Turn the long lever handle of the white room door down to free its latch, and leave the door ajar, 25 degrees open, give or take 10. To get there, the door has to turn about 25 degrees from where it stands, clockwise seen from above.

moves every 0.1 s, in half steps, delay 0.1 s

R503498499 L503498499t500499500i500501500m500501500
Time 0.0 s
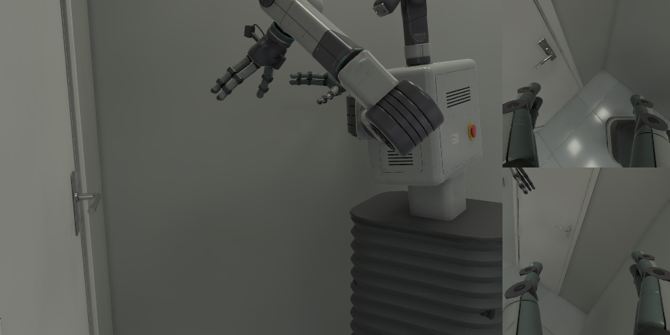C513 R541543718413514453452461578126t500425646i512574647m488574647e651607750 L493531594445577533562511578126t500575645i512426647m488426647e565535505

L498504492497502501500t500494500i500506500m500506500
L491516481495504501500t500488500i500512500m500512500
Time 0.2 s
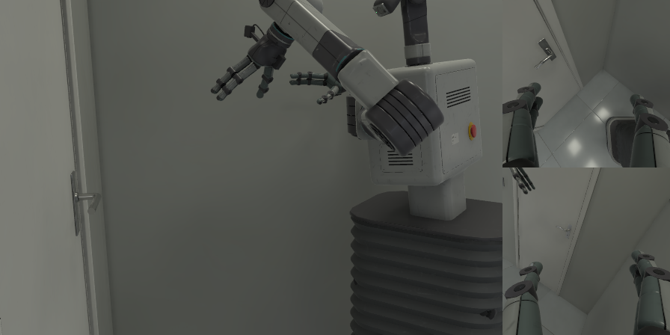C513 R541543718413514453452461578126t500425646i512574647m488574647e651607750 L493531594445577533562511578126t500574646i512427647m488427647e565535505

L476532465490506506500t500488500i500512500m500512500
L463546453486508508500t500490500i500511500m500511500
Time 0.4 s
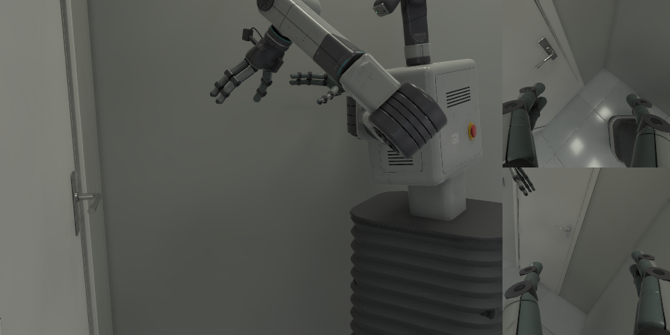C513 R541543718413514453451461578126t500425646i512574647m488574647e651607750 L491534591445577532563513577115t500567646i512435647m488435647e566536505

L453554449483510509500t500493500i500511500m500511500
L446556454482512508500t500495500i500511500m500511500
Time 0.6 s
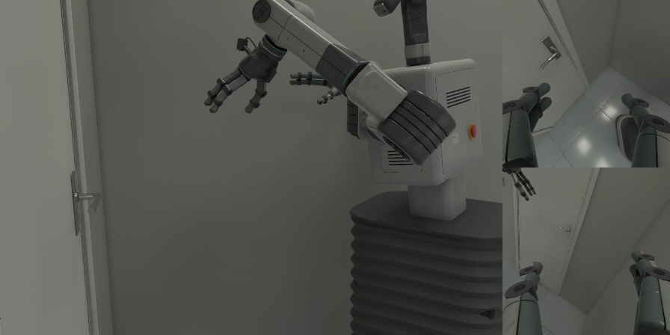C513 R541543718413514453451461578126t500425646i512574647m488574647e651607751 L487539586444577529565519573103t500561646i512441647m488441647e570539504

L439556462481512509500t500495500i500511500m500511500
L435554469481512509500t500494500i500511500m500511500
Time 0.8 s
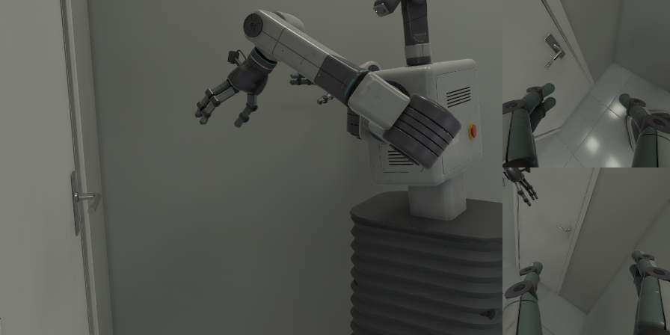C513 R541543718413514453451461578126t500425646i512574647m488574647e651607751 L480546581443578527568526569093t500558646i512448647m488448647e572541505

L432550474481512509500t500493500i500510500m500510500
L426548480479512508500t500492500i500504500m500504500
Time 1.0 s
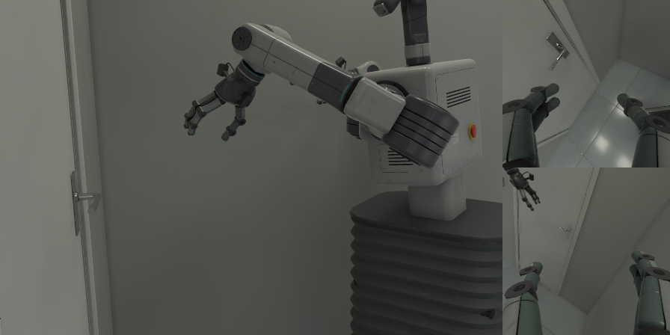C513 R541543718413514453451461578126t500425646i512574647m488574647e651607750 L473552578442578524570533563083t500554646i512454647m488454647e571541504

L426546487478512510500t500491500i500504500m500504500
L423544492480512511500t500491500e448492502
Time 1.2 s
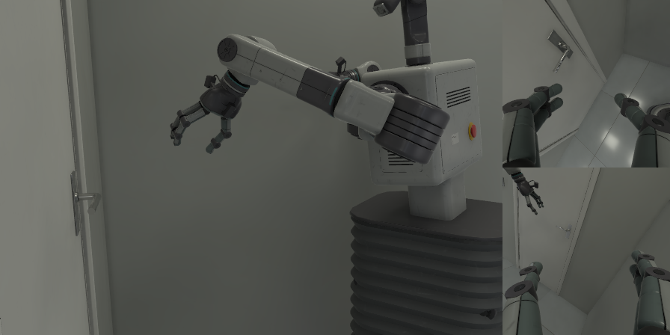C513 R541543718413514453452461578126t500425646i512574647m488574647e651607751 L465557576441578521572539557075t500550646i512457647m488457647e568539504

L421544496480512511500t500499500i500505500m500505500e440496504
L421540500480512511500t500487498i500515498m500515498
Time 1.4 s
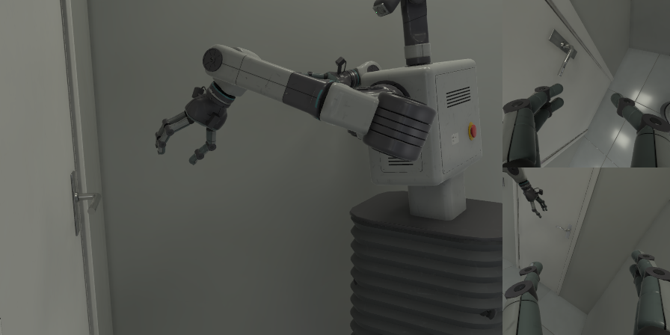C513 R541543718413514453451461578126t500425646i512574647m488574647e651607750 L456563575439577518573546551069t500544646i512459647m488459647e562538505

L419540504478514510500t500499500i500501500m500501500
L420536506477514512500t500493499i500503499m500503499
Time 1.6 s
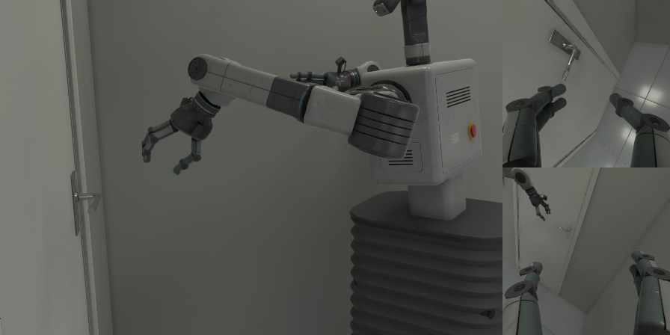C513 R541543718413514453451461578126t500425646i512574647m488574647e651607750 L447567575437576515573553543058t500540645i512466646m488466646e556538505

L419536508477514512500t500503500i500493500m500493500
L419534508476516514500i500495500m500495500
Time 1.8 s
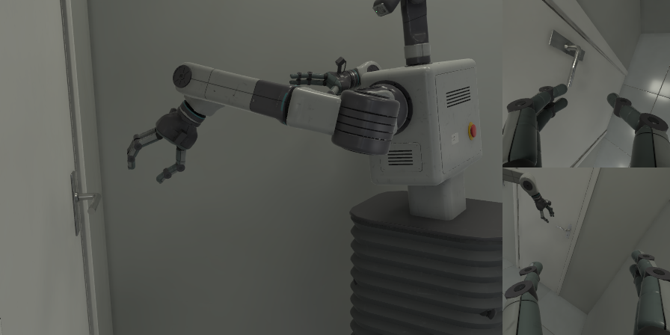C513 R541543718413514453452461578126t500425646i512574647m488574647e651607750 L438572575435575512573559534058t500539645i512464646m488464646e549536506

L428530509477516512500e438508519
L440524507478512510500
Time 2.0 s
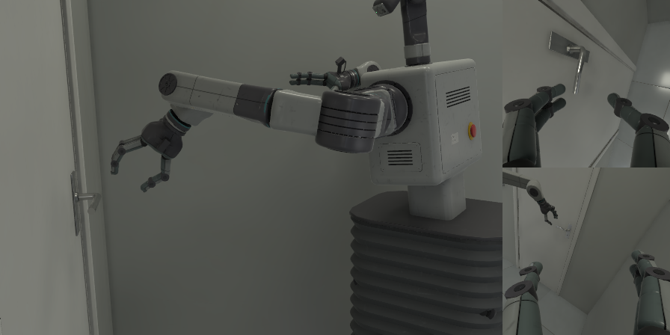C513 R541543718413514453451461578126t500425646i512574647m488574647e651607750 L429576576432573509573564524063t500541645i512461646m488461646e541536508

L456518504482510510500
L471510502486508508500
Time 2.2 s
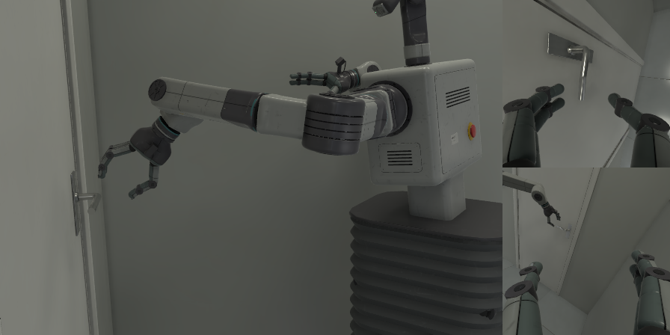C513 R541543718413514453451461578126t500425646i512574647m488574647e651607750 L423579576430572506572568516064t500541645i512460646m488460646e536537510

L486504501
hold
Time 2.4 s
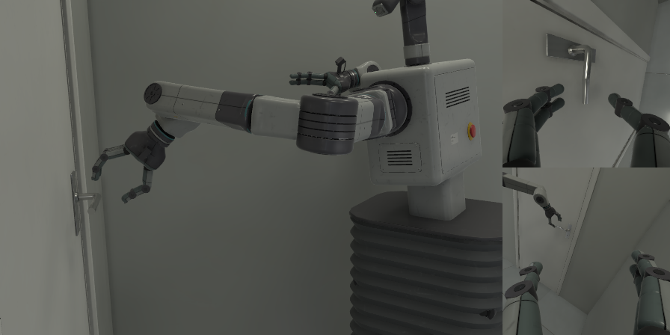C513 R541543718413514453451461578126t500425646i512574647m488574647e651607751 L420580576429570505570570511065t500541645i512460646m488460646e533537511

L502496501499500502500
hold
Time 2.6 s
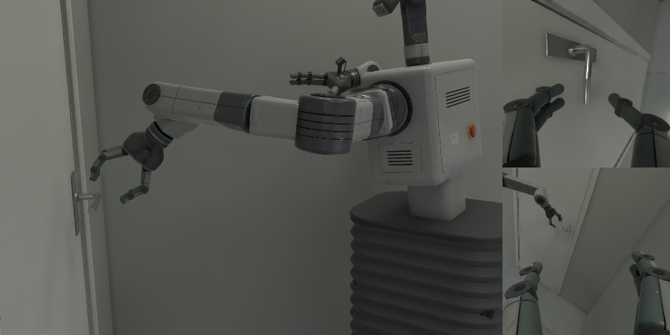C513 R541543718413514453451461578126t500425646i512574647m488574647e651607750 L420580576429570505570570511065t500541645i512460646m488460646e532537512

Lt500499500i500501500m500501500
L497504501t500494500i500506500m500506500
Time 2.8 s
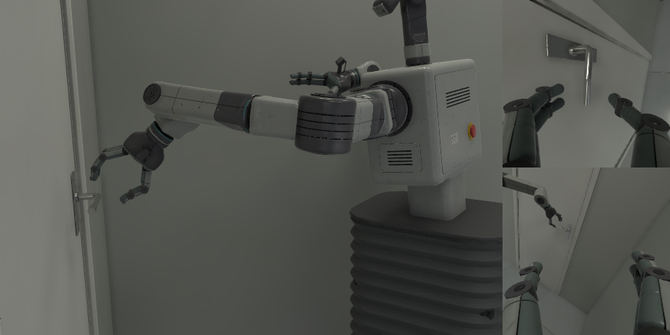C513 R541543718413514453451461578126t500425646i512574647m488574647e651607750 L420580576429570505570571511065t500541645i512460646m488460646e532537512

L486516501t500488500i500512500m500512500
L476526502t500488500i500512500m500512500
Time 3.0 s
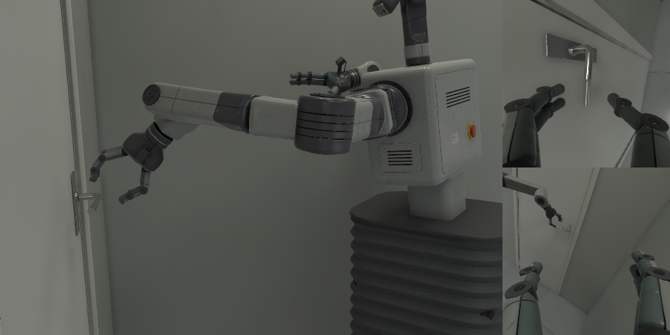C513 R541543718413514453451461578126t500425646i512574647m488574647e651607750 L419581576429570505570571511059t500539645i512462646m488462646e532537512

L467532504t500488500i500512500m500512500
L467536504t500488500i500512500m500512500
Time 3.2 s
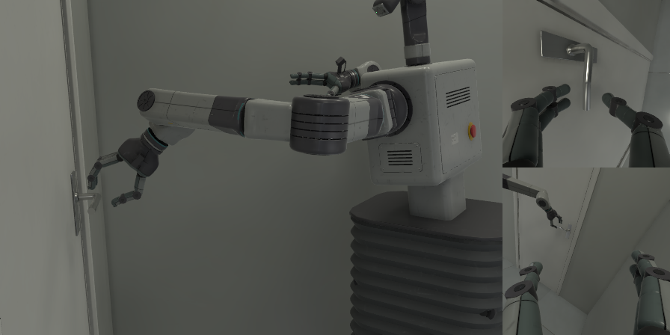C513 R541543718413514453451461578126t500425646i512574647m488574647e651607750 L415585577429570505570571511043t500531645i512470646m488470646e530538513

L467536504t500488500i500512500m500512500
L470536503t500492500i500508500m500508500
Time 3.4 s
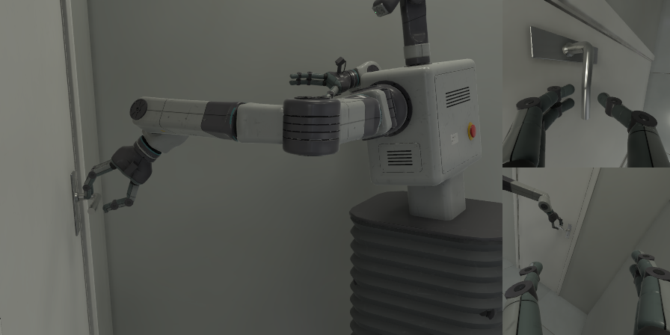C513 R541543718413514453451461578126t500425646i512574647m488574647e651607751 L412589577429570505570570511030t500524645i512477647m488477647e527539514

L475538504t500491497i500507498m500507498
L482538503t500498500i500502500m500502500
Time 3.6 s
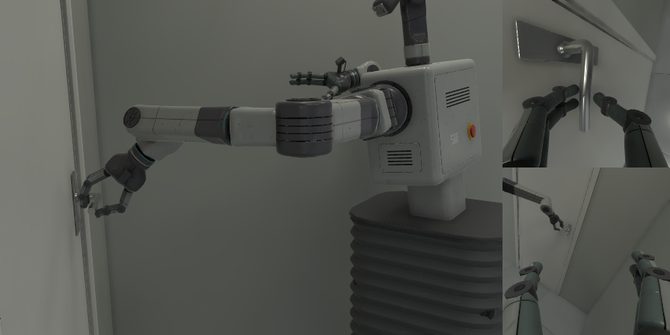C513 R541543718413514453451461578126t500425646i512574647m488574647e651607750 L408594577429570505570570511019t500518645i512482647m488482647e523539516

L485540505t500496499i500503499m500503499
L490538506502500501500t500486494i500511496m500511496
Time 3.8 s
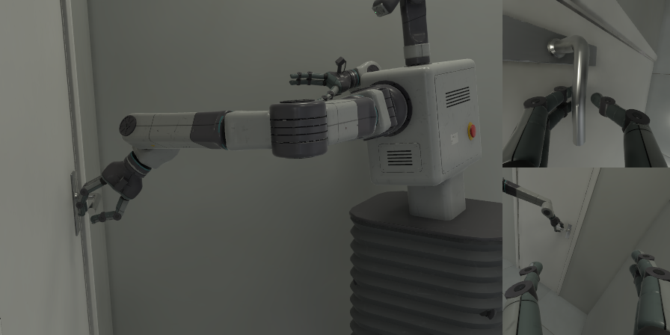C513 R541543718413514453451461578126t500425646i512574647m488574647e651607750 L406598578429570505570571511015t500516644i512484646m488484646e521540517

L493534508506500501500t500500501i500501501m500501501
L496524507515500502500t500497499i500503499m500503499
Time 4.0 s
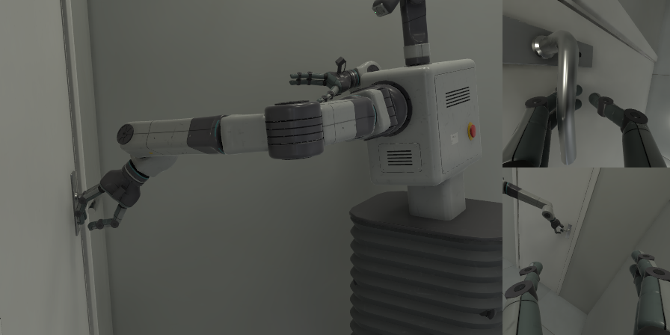C513 R541543718413514453451461578126t500425646i512574647m488574647e651607750 L405602579429570506570571511003t500509642i512489644m488489644e519541518

L500520512521500503500t500492497i500507498m500507498
L502518513526500503500t500504502i500498501m500498501
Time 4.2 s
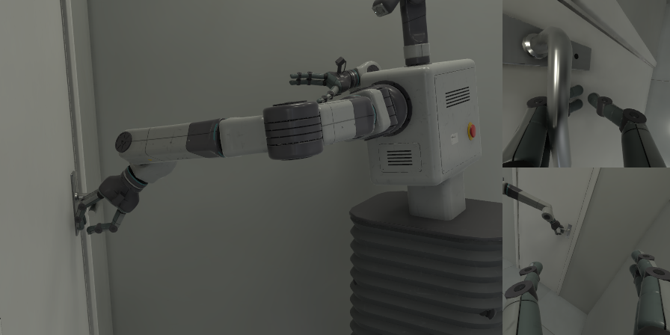C513 R541543718413514453451461578126t500425646i512574647m488574647e651607750 L404605579428569510569570516006t500511643i512488645m488488645e519541519

L502520517529500505500i500496503m500496503
L501518519529500505500m500492503
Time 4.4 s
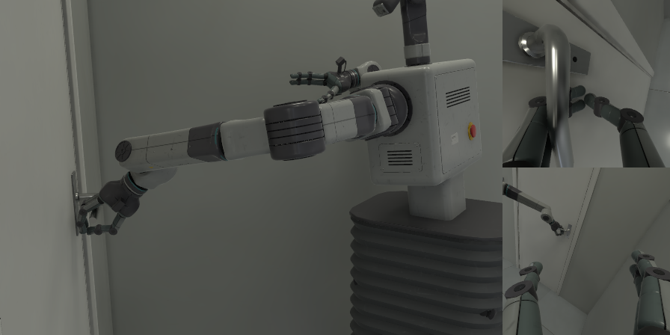C513 R541543718413514453451461578126t500425646i512574647m488574647e651607750 L404607581427567517568569523001t500508643i512490645m488490645e519541518

L501520522530500504500i500496502m500495502
L500516523529502505500
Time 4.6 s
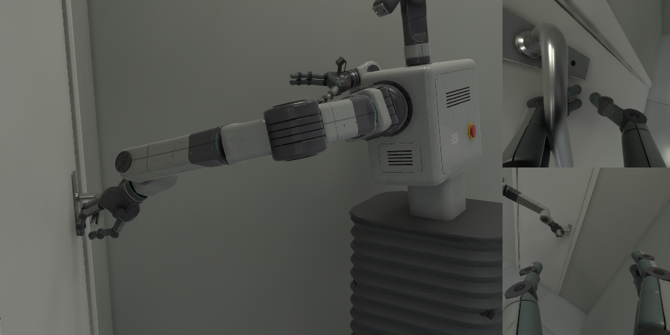C513 R541543718413514453451461578126t500425646i512574647m488574647e651607750 L403609583426563524567568530012t500514645i512485647m488485647e520541518

L500514523527502504500m500501500
L500512523526500503500i500502499
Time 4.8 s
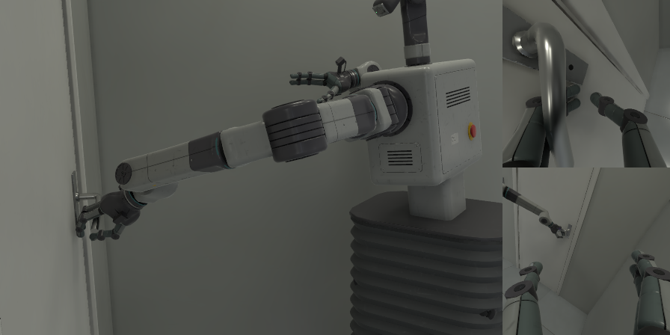C513 R541543718413514453451461578126t500425646i512574647m488574647e651607750 L403611585425559531566565537014t500515645i512483648m488484647e519541518

L501510522523500504500
L505508519517500503500i500503499
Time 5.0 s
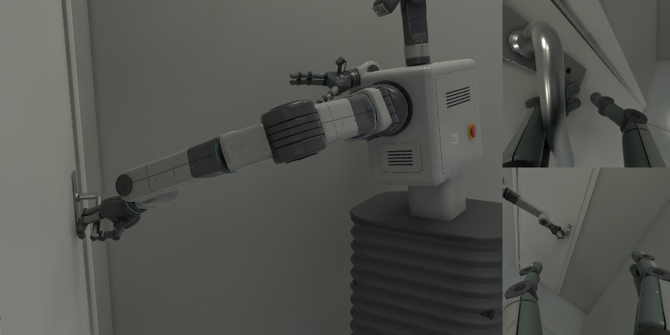C513 R541543718413514453451461578126t500425646i512574647m488574647e651607750 L403612587424555535565562543014t500515645i512483647m488485647e519542519

L511504513508502502500i500503499
L520500509502504501500i500504499
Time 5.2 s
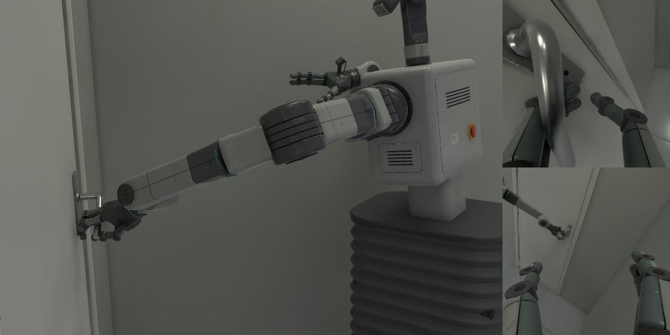C513 R541543718413514453451461578126t500425646i512574647m488574647e651607750 L403613589424553538565560546013t500515645i512483647m488485647e518542519

L532498505498504499500
L543496497492506498500i500504499e522496485
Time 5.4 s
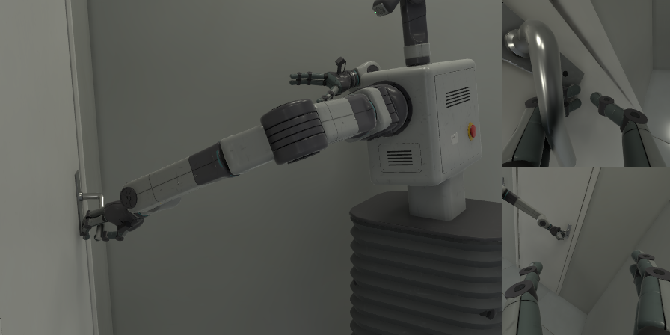C513 R541543718413514453451461578126t500425646i512574647m488574647e651607750 L405613589425552540566560546013t500515645i512484647m488485647e519542518

L553492492484508495500i500505499
L565488487478510494500i500504500
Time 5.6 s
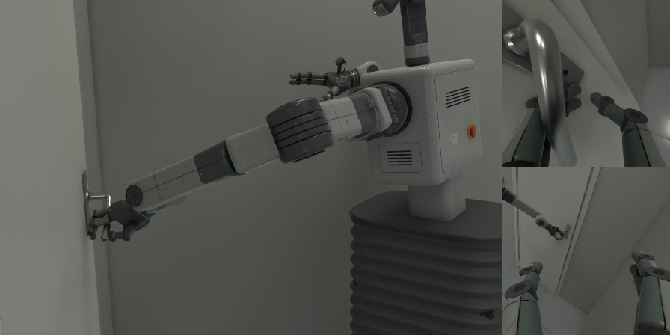C513 R541543718413514453451461578126t500425646i512574647m488574647e651607750 L410613589426555540568560542012t500515645i512485647m488486647e522541517

L577488483474510494500i500504500
L587488482472512493500
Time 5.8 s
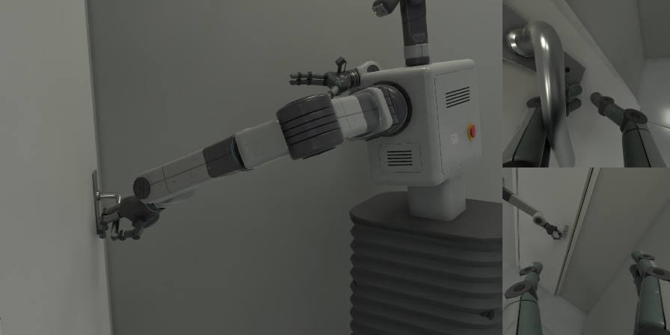C513 R541543718413514453451461578126t500425646i512574647m488574647e651607751 L417612587429560538571562535012t500515645i512486647m488486647e526539515

L592484477472512493500
L596482475472512493500e564472477
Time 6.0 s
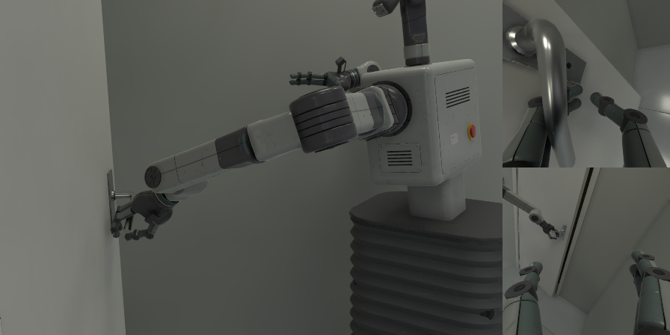C513 R541543718413514453451461578126t500425646i512574647m488574647e651607751 L426611585433565535574563526011t500515645i512487647m488486647e532536512

L598482471469514493500e567470481
L593482471471514495500e566466486
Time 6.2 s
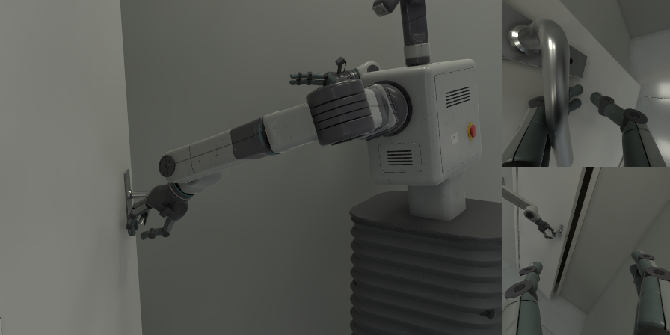C513 R541543718413514453451461578126t500425646i512574647m488574647e651607750 L435609582436570531576563516011t500515645i512488647m488486647e539533510

L592482470471512495500i500500499e566464490
L586480472474510494500e564464493
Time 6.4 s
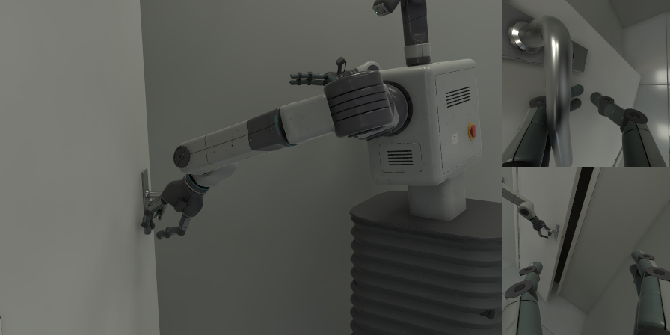C513 R541543718413514453451461578126t500425646i512574647m488574647e651607750 L445607579439575526578562505011t500515645i512488647m488486647e546529508

L581482473478510494500i500499500e561464499
L570484476481510496500e557468501
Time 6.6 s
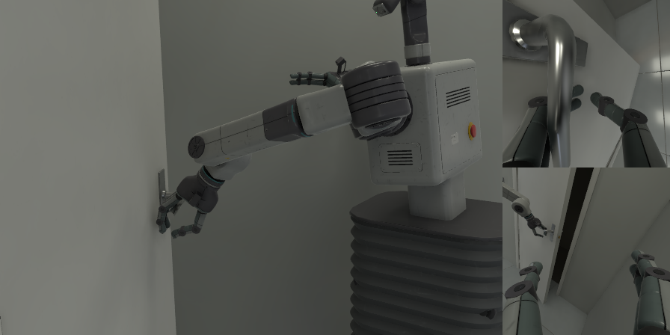C513 R541543718413514453451461578126t500425646i512574647m488574647e651607751 L454606576441578521579561497011t500515645i512488646m488486647e553525507

L561488478485508498500i500498500e554474504
L549490484489506498500i500499500
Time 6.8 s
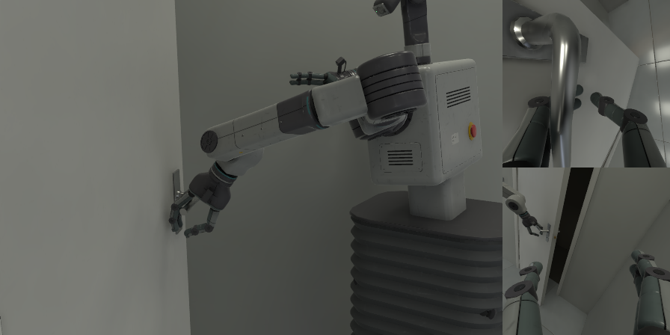C513 R541543718413514453451461578126t500425646i512574647m488574647e651607750 L461604573443580518580559490011t500515645i512487646m488486647e560521507

L537492489493504496500i500499500
L524494491
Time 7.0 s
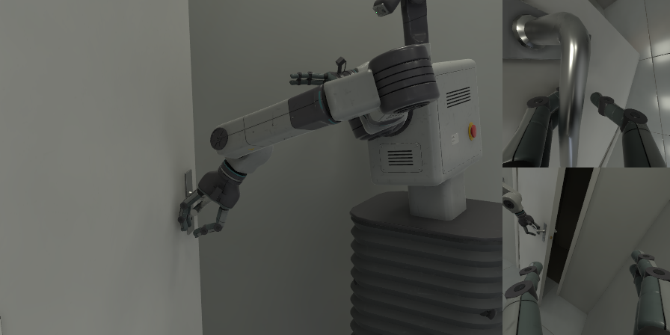C513 R541543718413514453451461578126t500425646i512574647m488574647e651607751 L466604572443581516580559487012t500515645i512487646m488486647e565519508

L516496493498502499500
Li500498501m500499500
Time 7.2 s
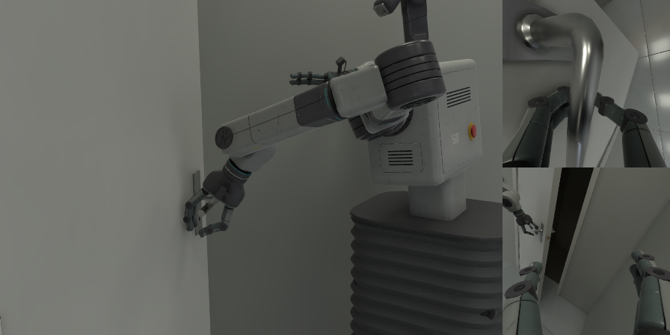C513 R541543718413514453452461578126t500425646i512574647m488574647e651607751 L468604571444582515581557485010t500515645i512488646m488487647e567517508

Li500497501
hold
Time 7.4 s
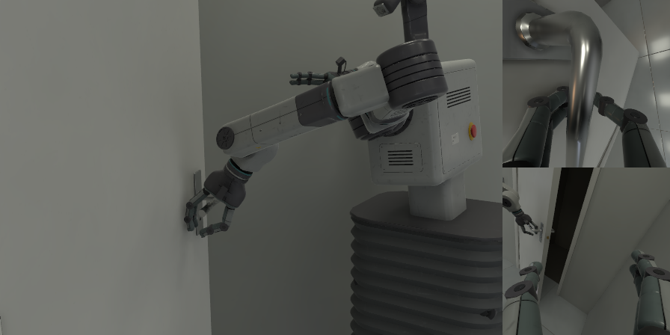C513 R541543718413514453451461578126t500425646i512574647m488574647e651607751 L468604571445582516580557485011t500515645i512487646m488486647e568517509

Li500498501
hold
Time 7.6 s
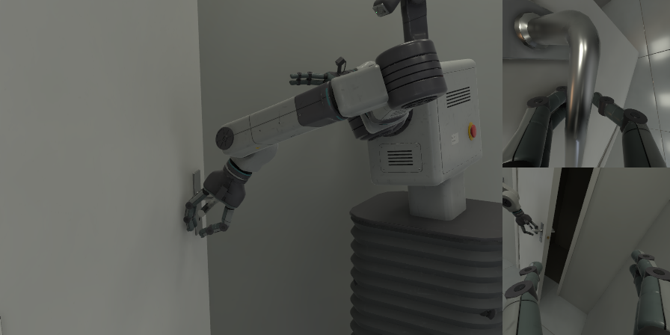C513 R541543718413514453451461578126t500425646i512574647m488574647e651607751 L468604571445582516580557485012t500515645i512486646m488486647e568517509

hold
Li500501500
L504494500
hold
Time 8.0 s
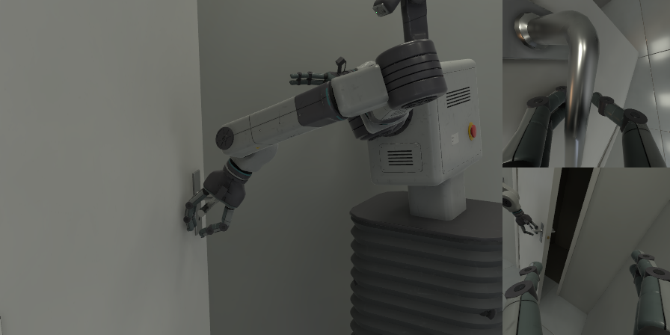C513 R541543718413514453451461578126t500425646i512574647m488574647e651607751 L468604571445582516580557485012t500515645i512485647m488486647e568517509

hold
hold
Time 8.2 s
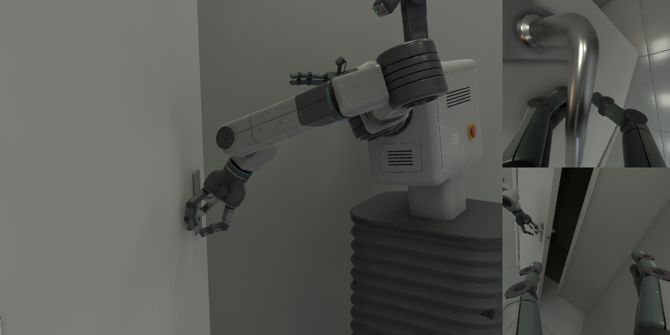C513 R541543718413514453451461578126t500425646i512574647m488574647e651607751 L468603571445582516580557485012t500515645i512486647m488486647e568517509

L514484496504502498500t500506500i500494500m500495500
L523470493507502495500t500511500i500489500m500489500
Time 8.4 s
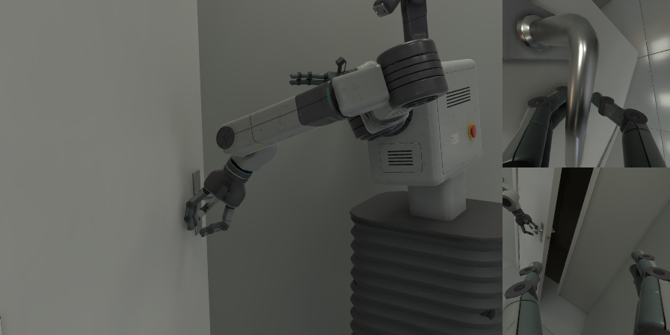C513 R541543718413514453451461578126t500425646i512574647m488574647e651607751 L469603571445582516580557485012t500515645i512486647m488486647e568517509

L521460492503500495500t500516500i500484500m500484500
L515458495500498493500t500518500i500482500m500482500
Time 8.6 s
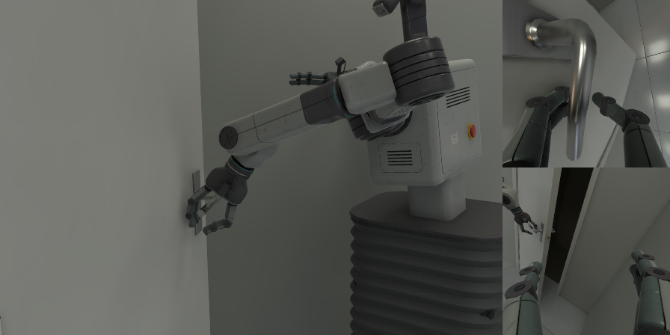C513 R541543718413514453451461578126t500425646i512574647m488574647e651607751 L471601570446582518581556486020t500519645i512482647m488482647e573516509

L512460495496498491500t500519500i500481500m500481500e511496502
L510460494494498490500t500516500i500483500m500483500e508498502
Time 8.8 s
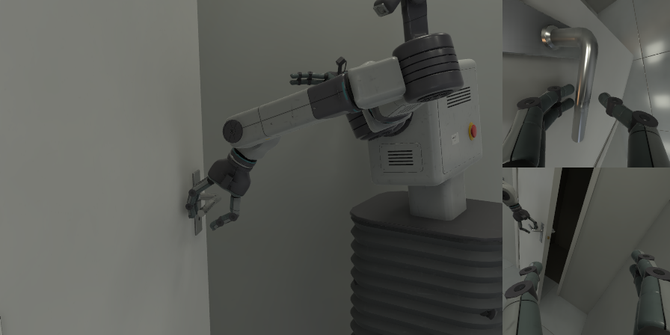C513 R541543718413514453452461578126t500425646i512574647m488574647e651607751 L472596570448584518583554486041t500530646i512472647m488472647e575514510

L513458494493498489500t500511500e510506499
L519454495493498489500e510520494
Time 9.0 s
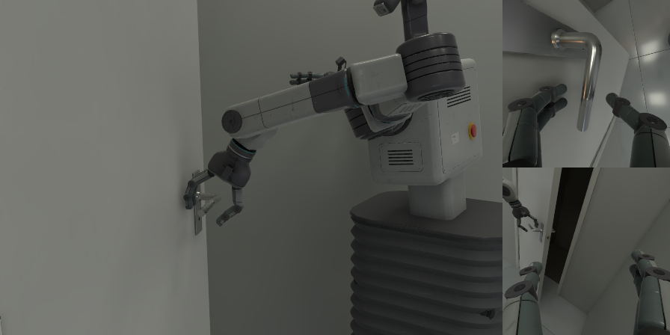C513 R541543718413514453452461578126t500425646i512574647m488574647e651607750 L473592569451586515585551486062t500541646i512461647m488461647e576514510

L524444495493498489500e512536488
L529440494493498491500e513546486
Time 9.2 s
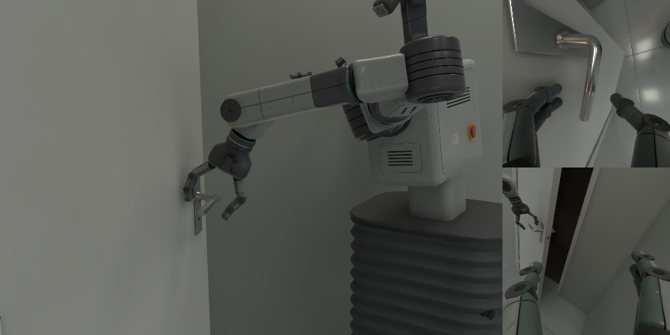C513 R541543718413514453451461578126t500425646i512574647m488574647e651607751 L475588568455588513587547485072t500545646i512456647m488456647e578516510

L538442490496498495500e528560488
L550446485e545568494
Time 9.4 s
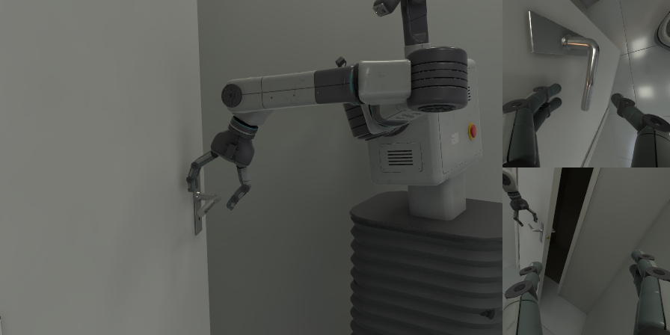C513 R541543718413514453451461578126t500425646i512574647m488574647e651607750 L478582568458590510589543485073t500546646i512456647m488455647e580521508

L554448483e546576497
L554450483e538580499
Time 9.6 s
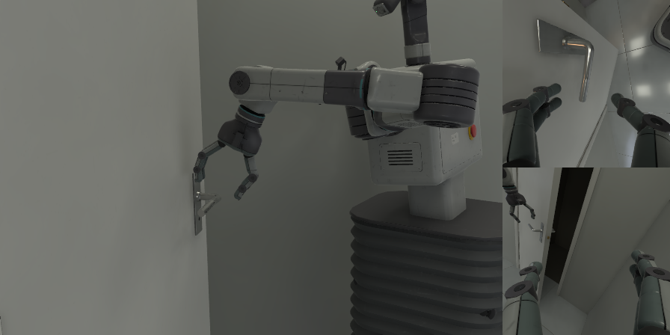C513 R541543718413514453451461578126t500425646i512574647m488574647e651607750 L483576566458590510589543485074t500546646i512455647m488455647e585528508

L546458485e517582498
L538468487e503576499
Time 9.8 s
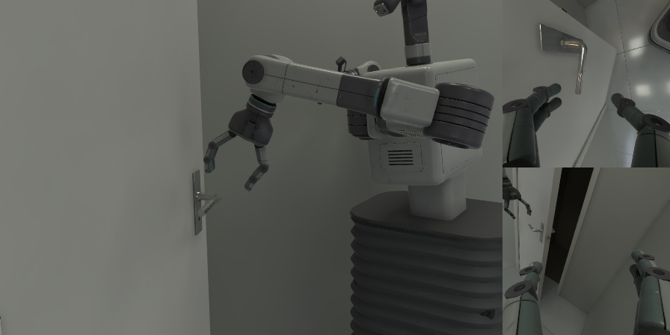C513 R541543718413514453451461578126t500425646i512574647m488574647e651607750 L488571565458590510589543485074t500546646i512455647m488455647e589537508

L527476490e496560500
L520484493e495538501
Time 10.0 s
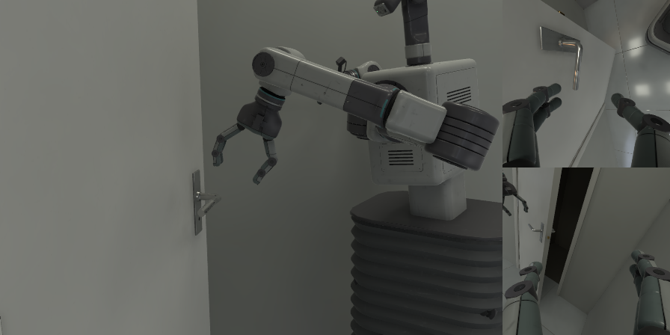C513 R541543718413514453452461578126t500425646i512574647m488574647e651607750 L492568563458590510589543485074t500546646i512455647m488455647e590546508

L511490497e496516500
Le496502500
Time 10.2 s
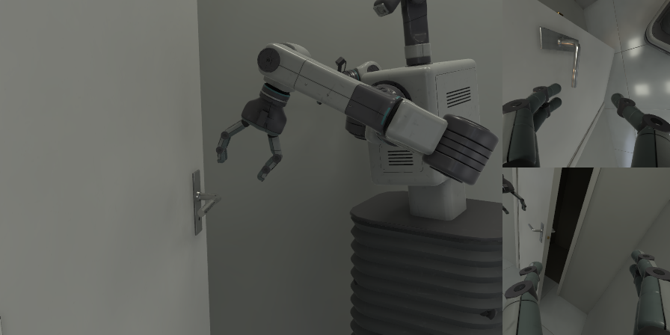C513 R541543718413514453451461578126t500425646i512574647m488574647e651607751 L494566563458590510589543485074t500546646i512455647m488455647e590550508

hold
L503498499
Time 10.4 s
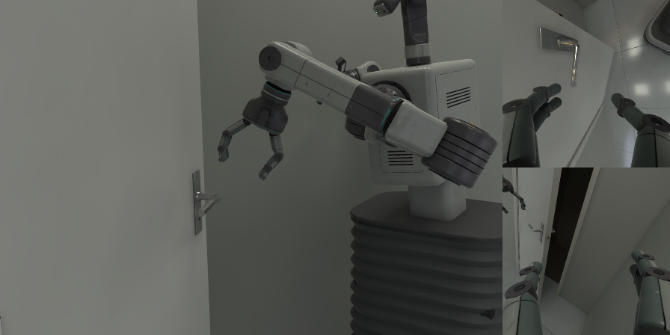C513 R541543718413514453451461578126t500425646i512574647m488574647e651607751 L495566562458590510589543485074t500546646i512455647m488455647e589551508

hold
hold
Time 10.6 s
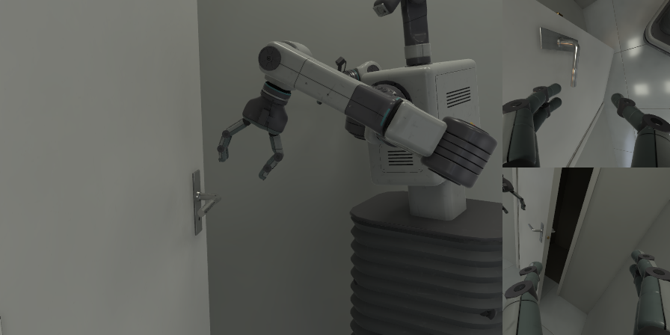C513 R541543718413514453451461578126t500425646i512574647m488574647e651607751 L495566562458590510589543485074t500546646i512455647m488455647e589551508

hold
hold
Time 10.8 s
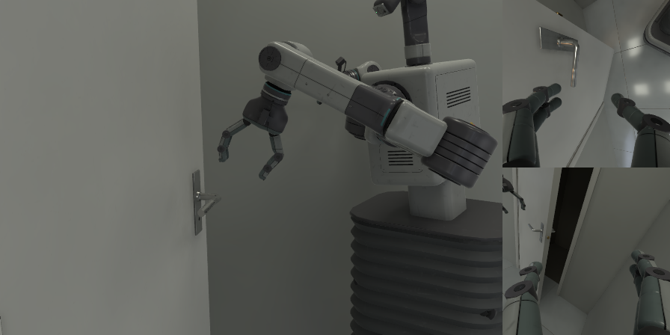C513 R541543718413514453451461578126t500425646i512574647m488574647e651607751 L495566562458590510589543485074t500546646i512455647m488455647e589551508

hold
hold
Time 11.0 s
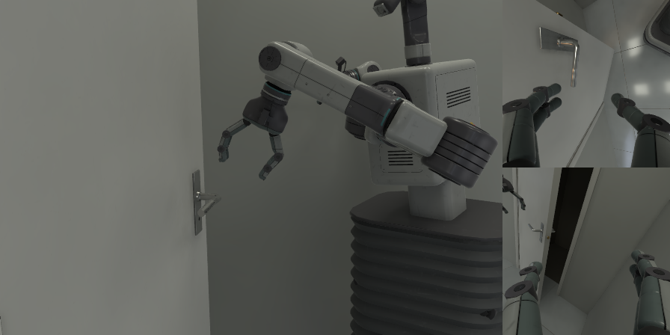C513 R541543718413514453451461578126t500425646i512574647m488574647e651607751 L495566562458590510589543485074t500546646i512455647m488455647e589551508

hold
hold
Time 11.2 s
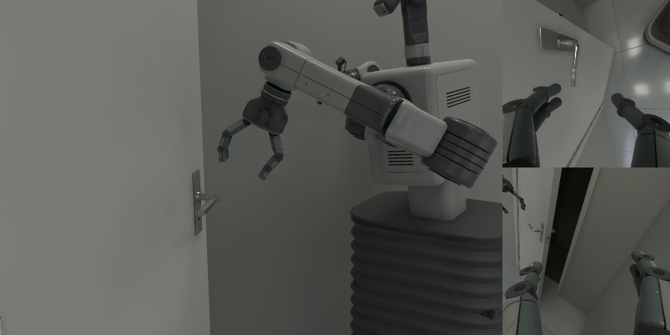C513 R541543718413514453451461578126t500425646i512574647m488574647e651607751 L495566562458590510589543485074t500546646i512455647m488455647e589551508

done
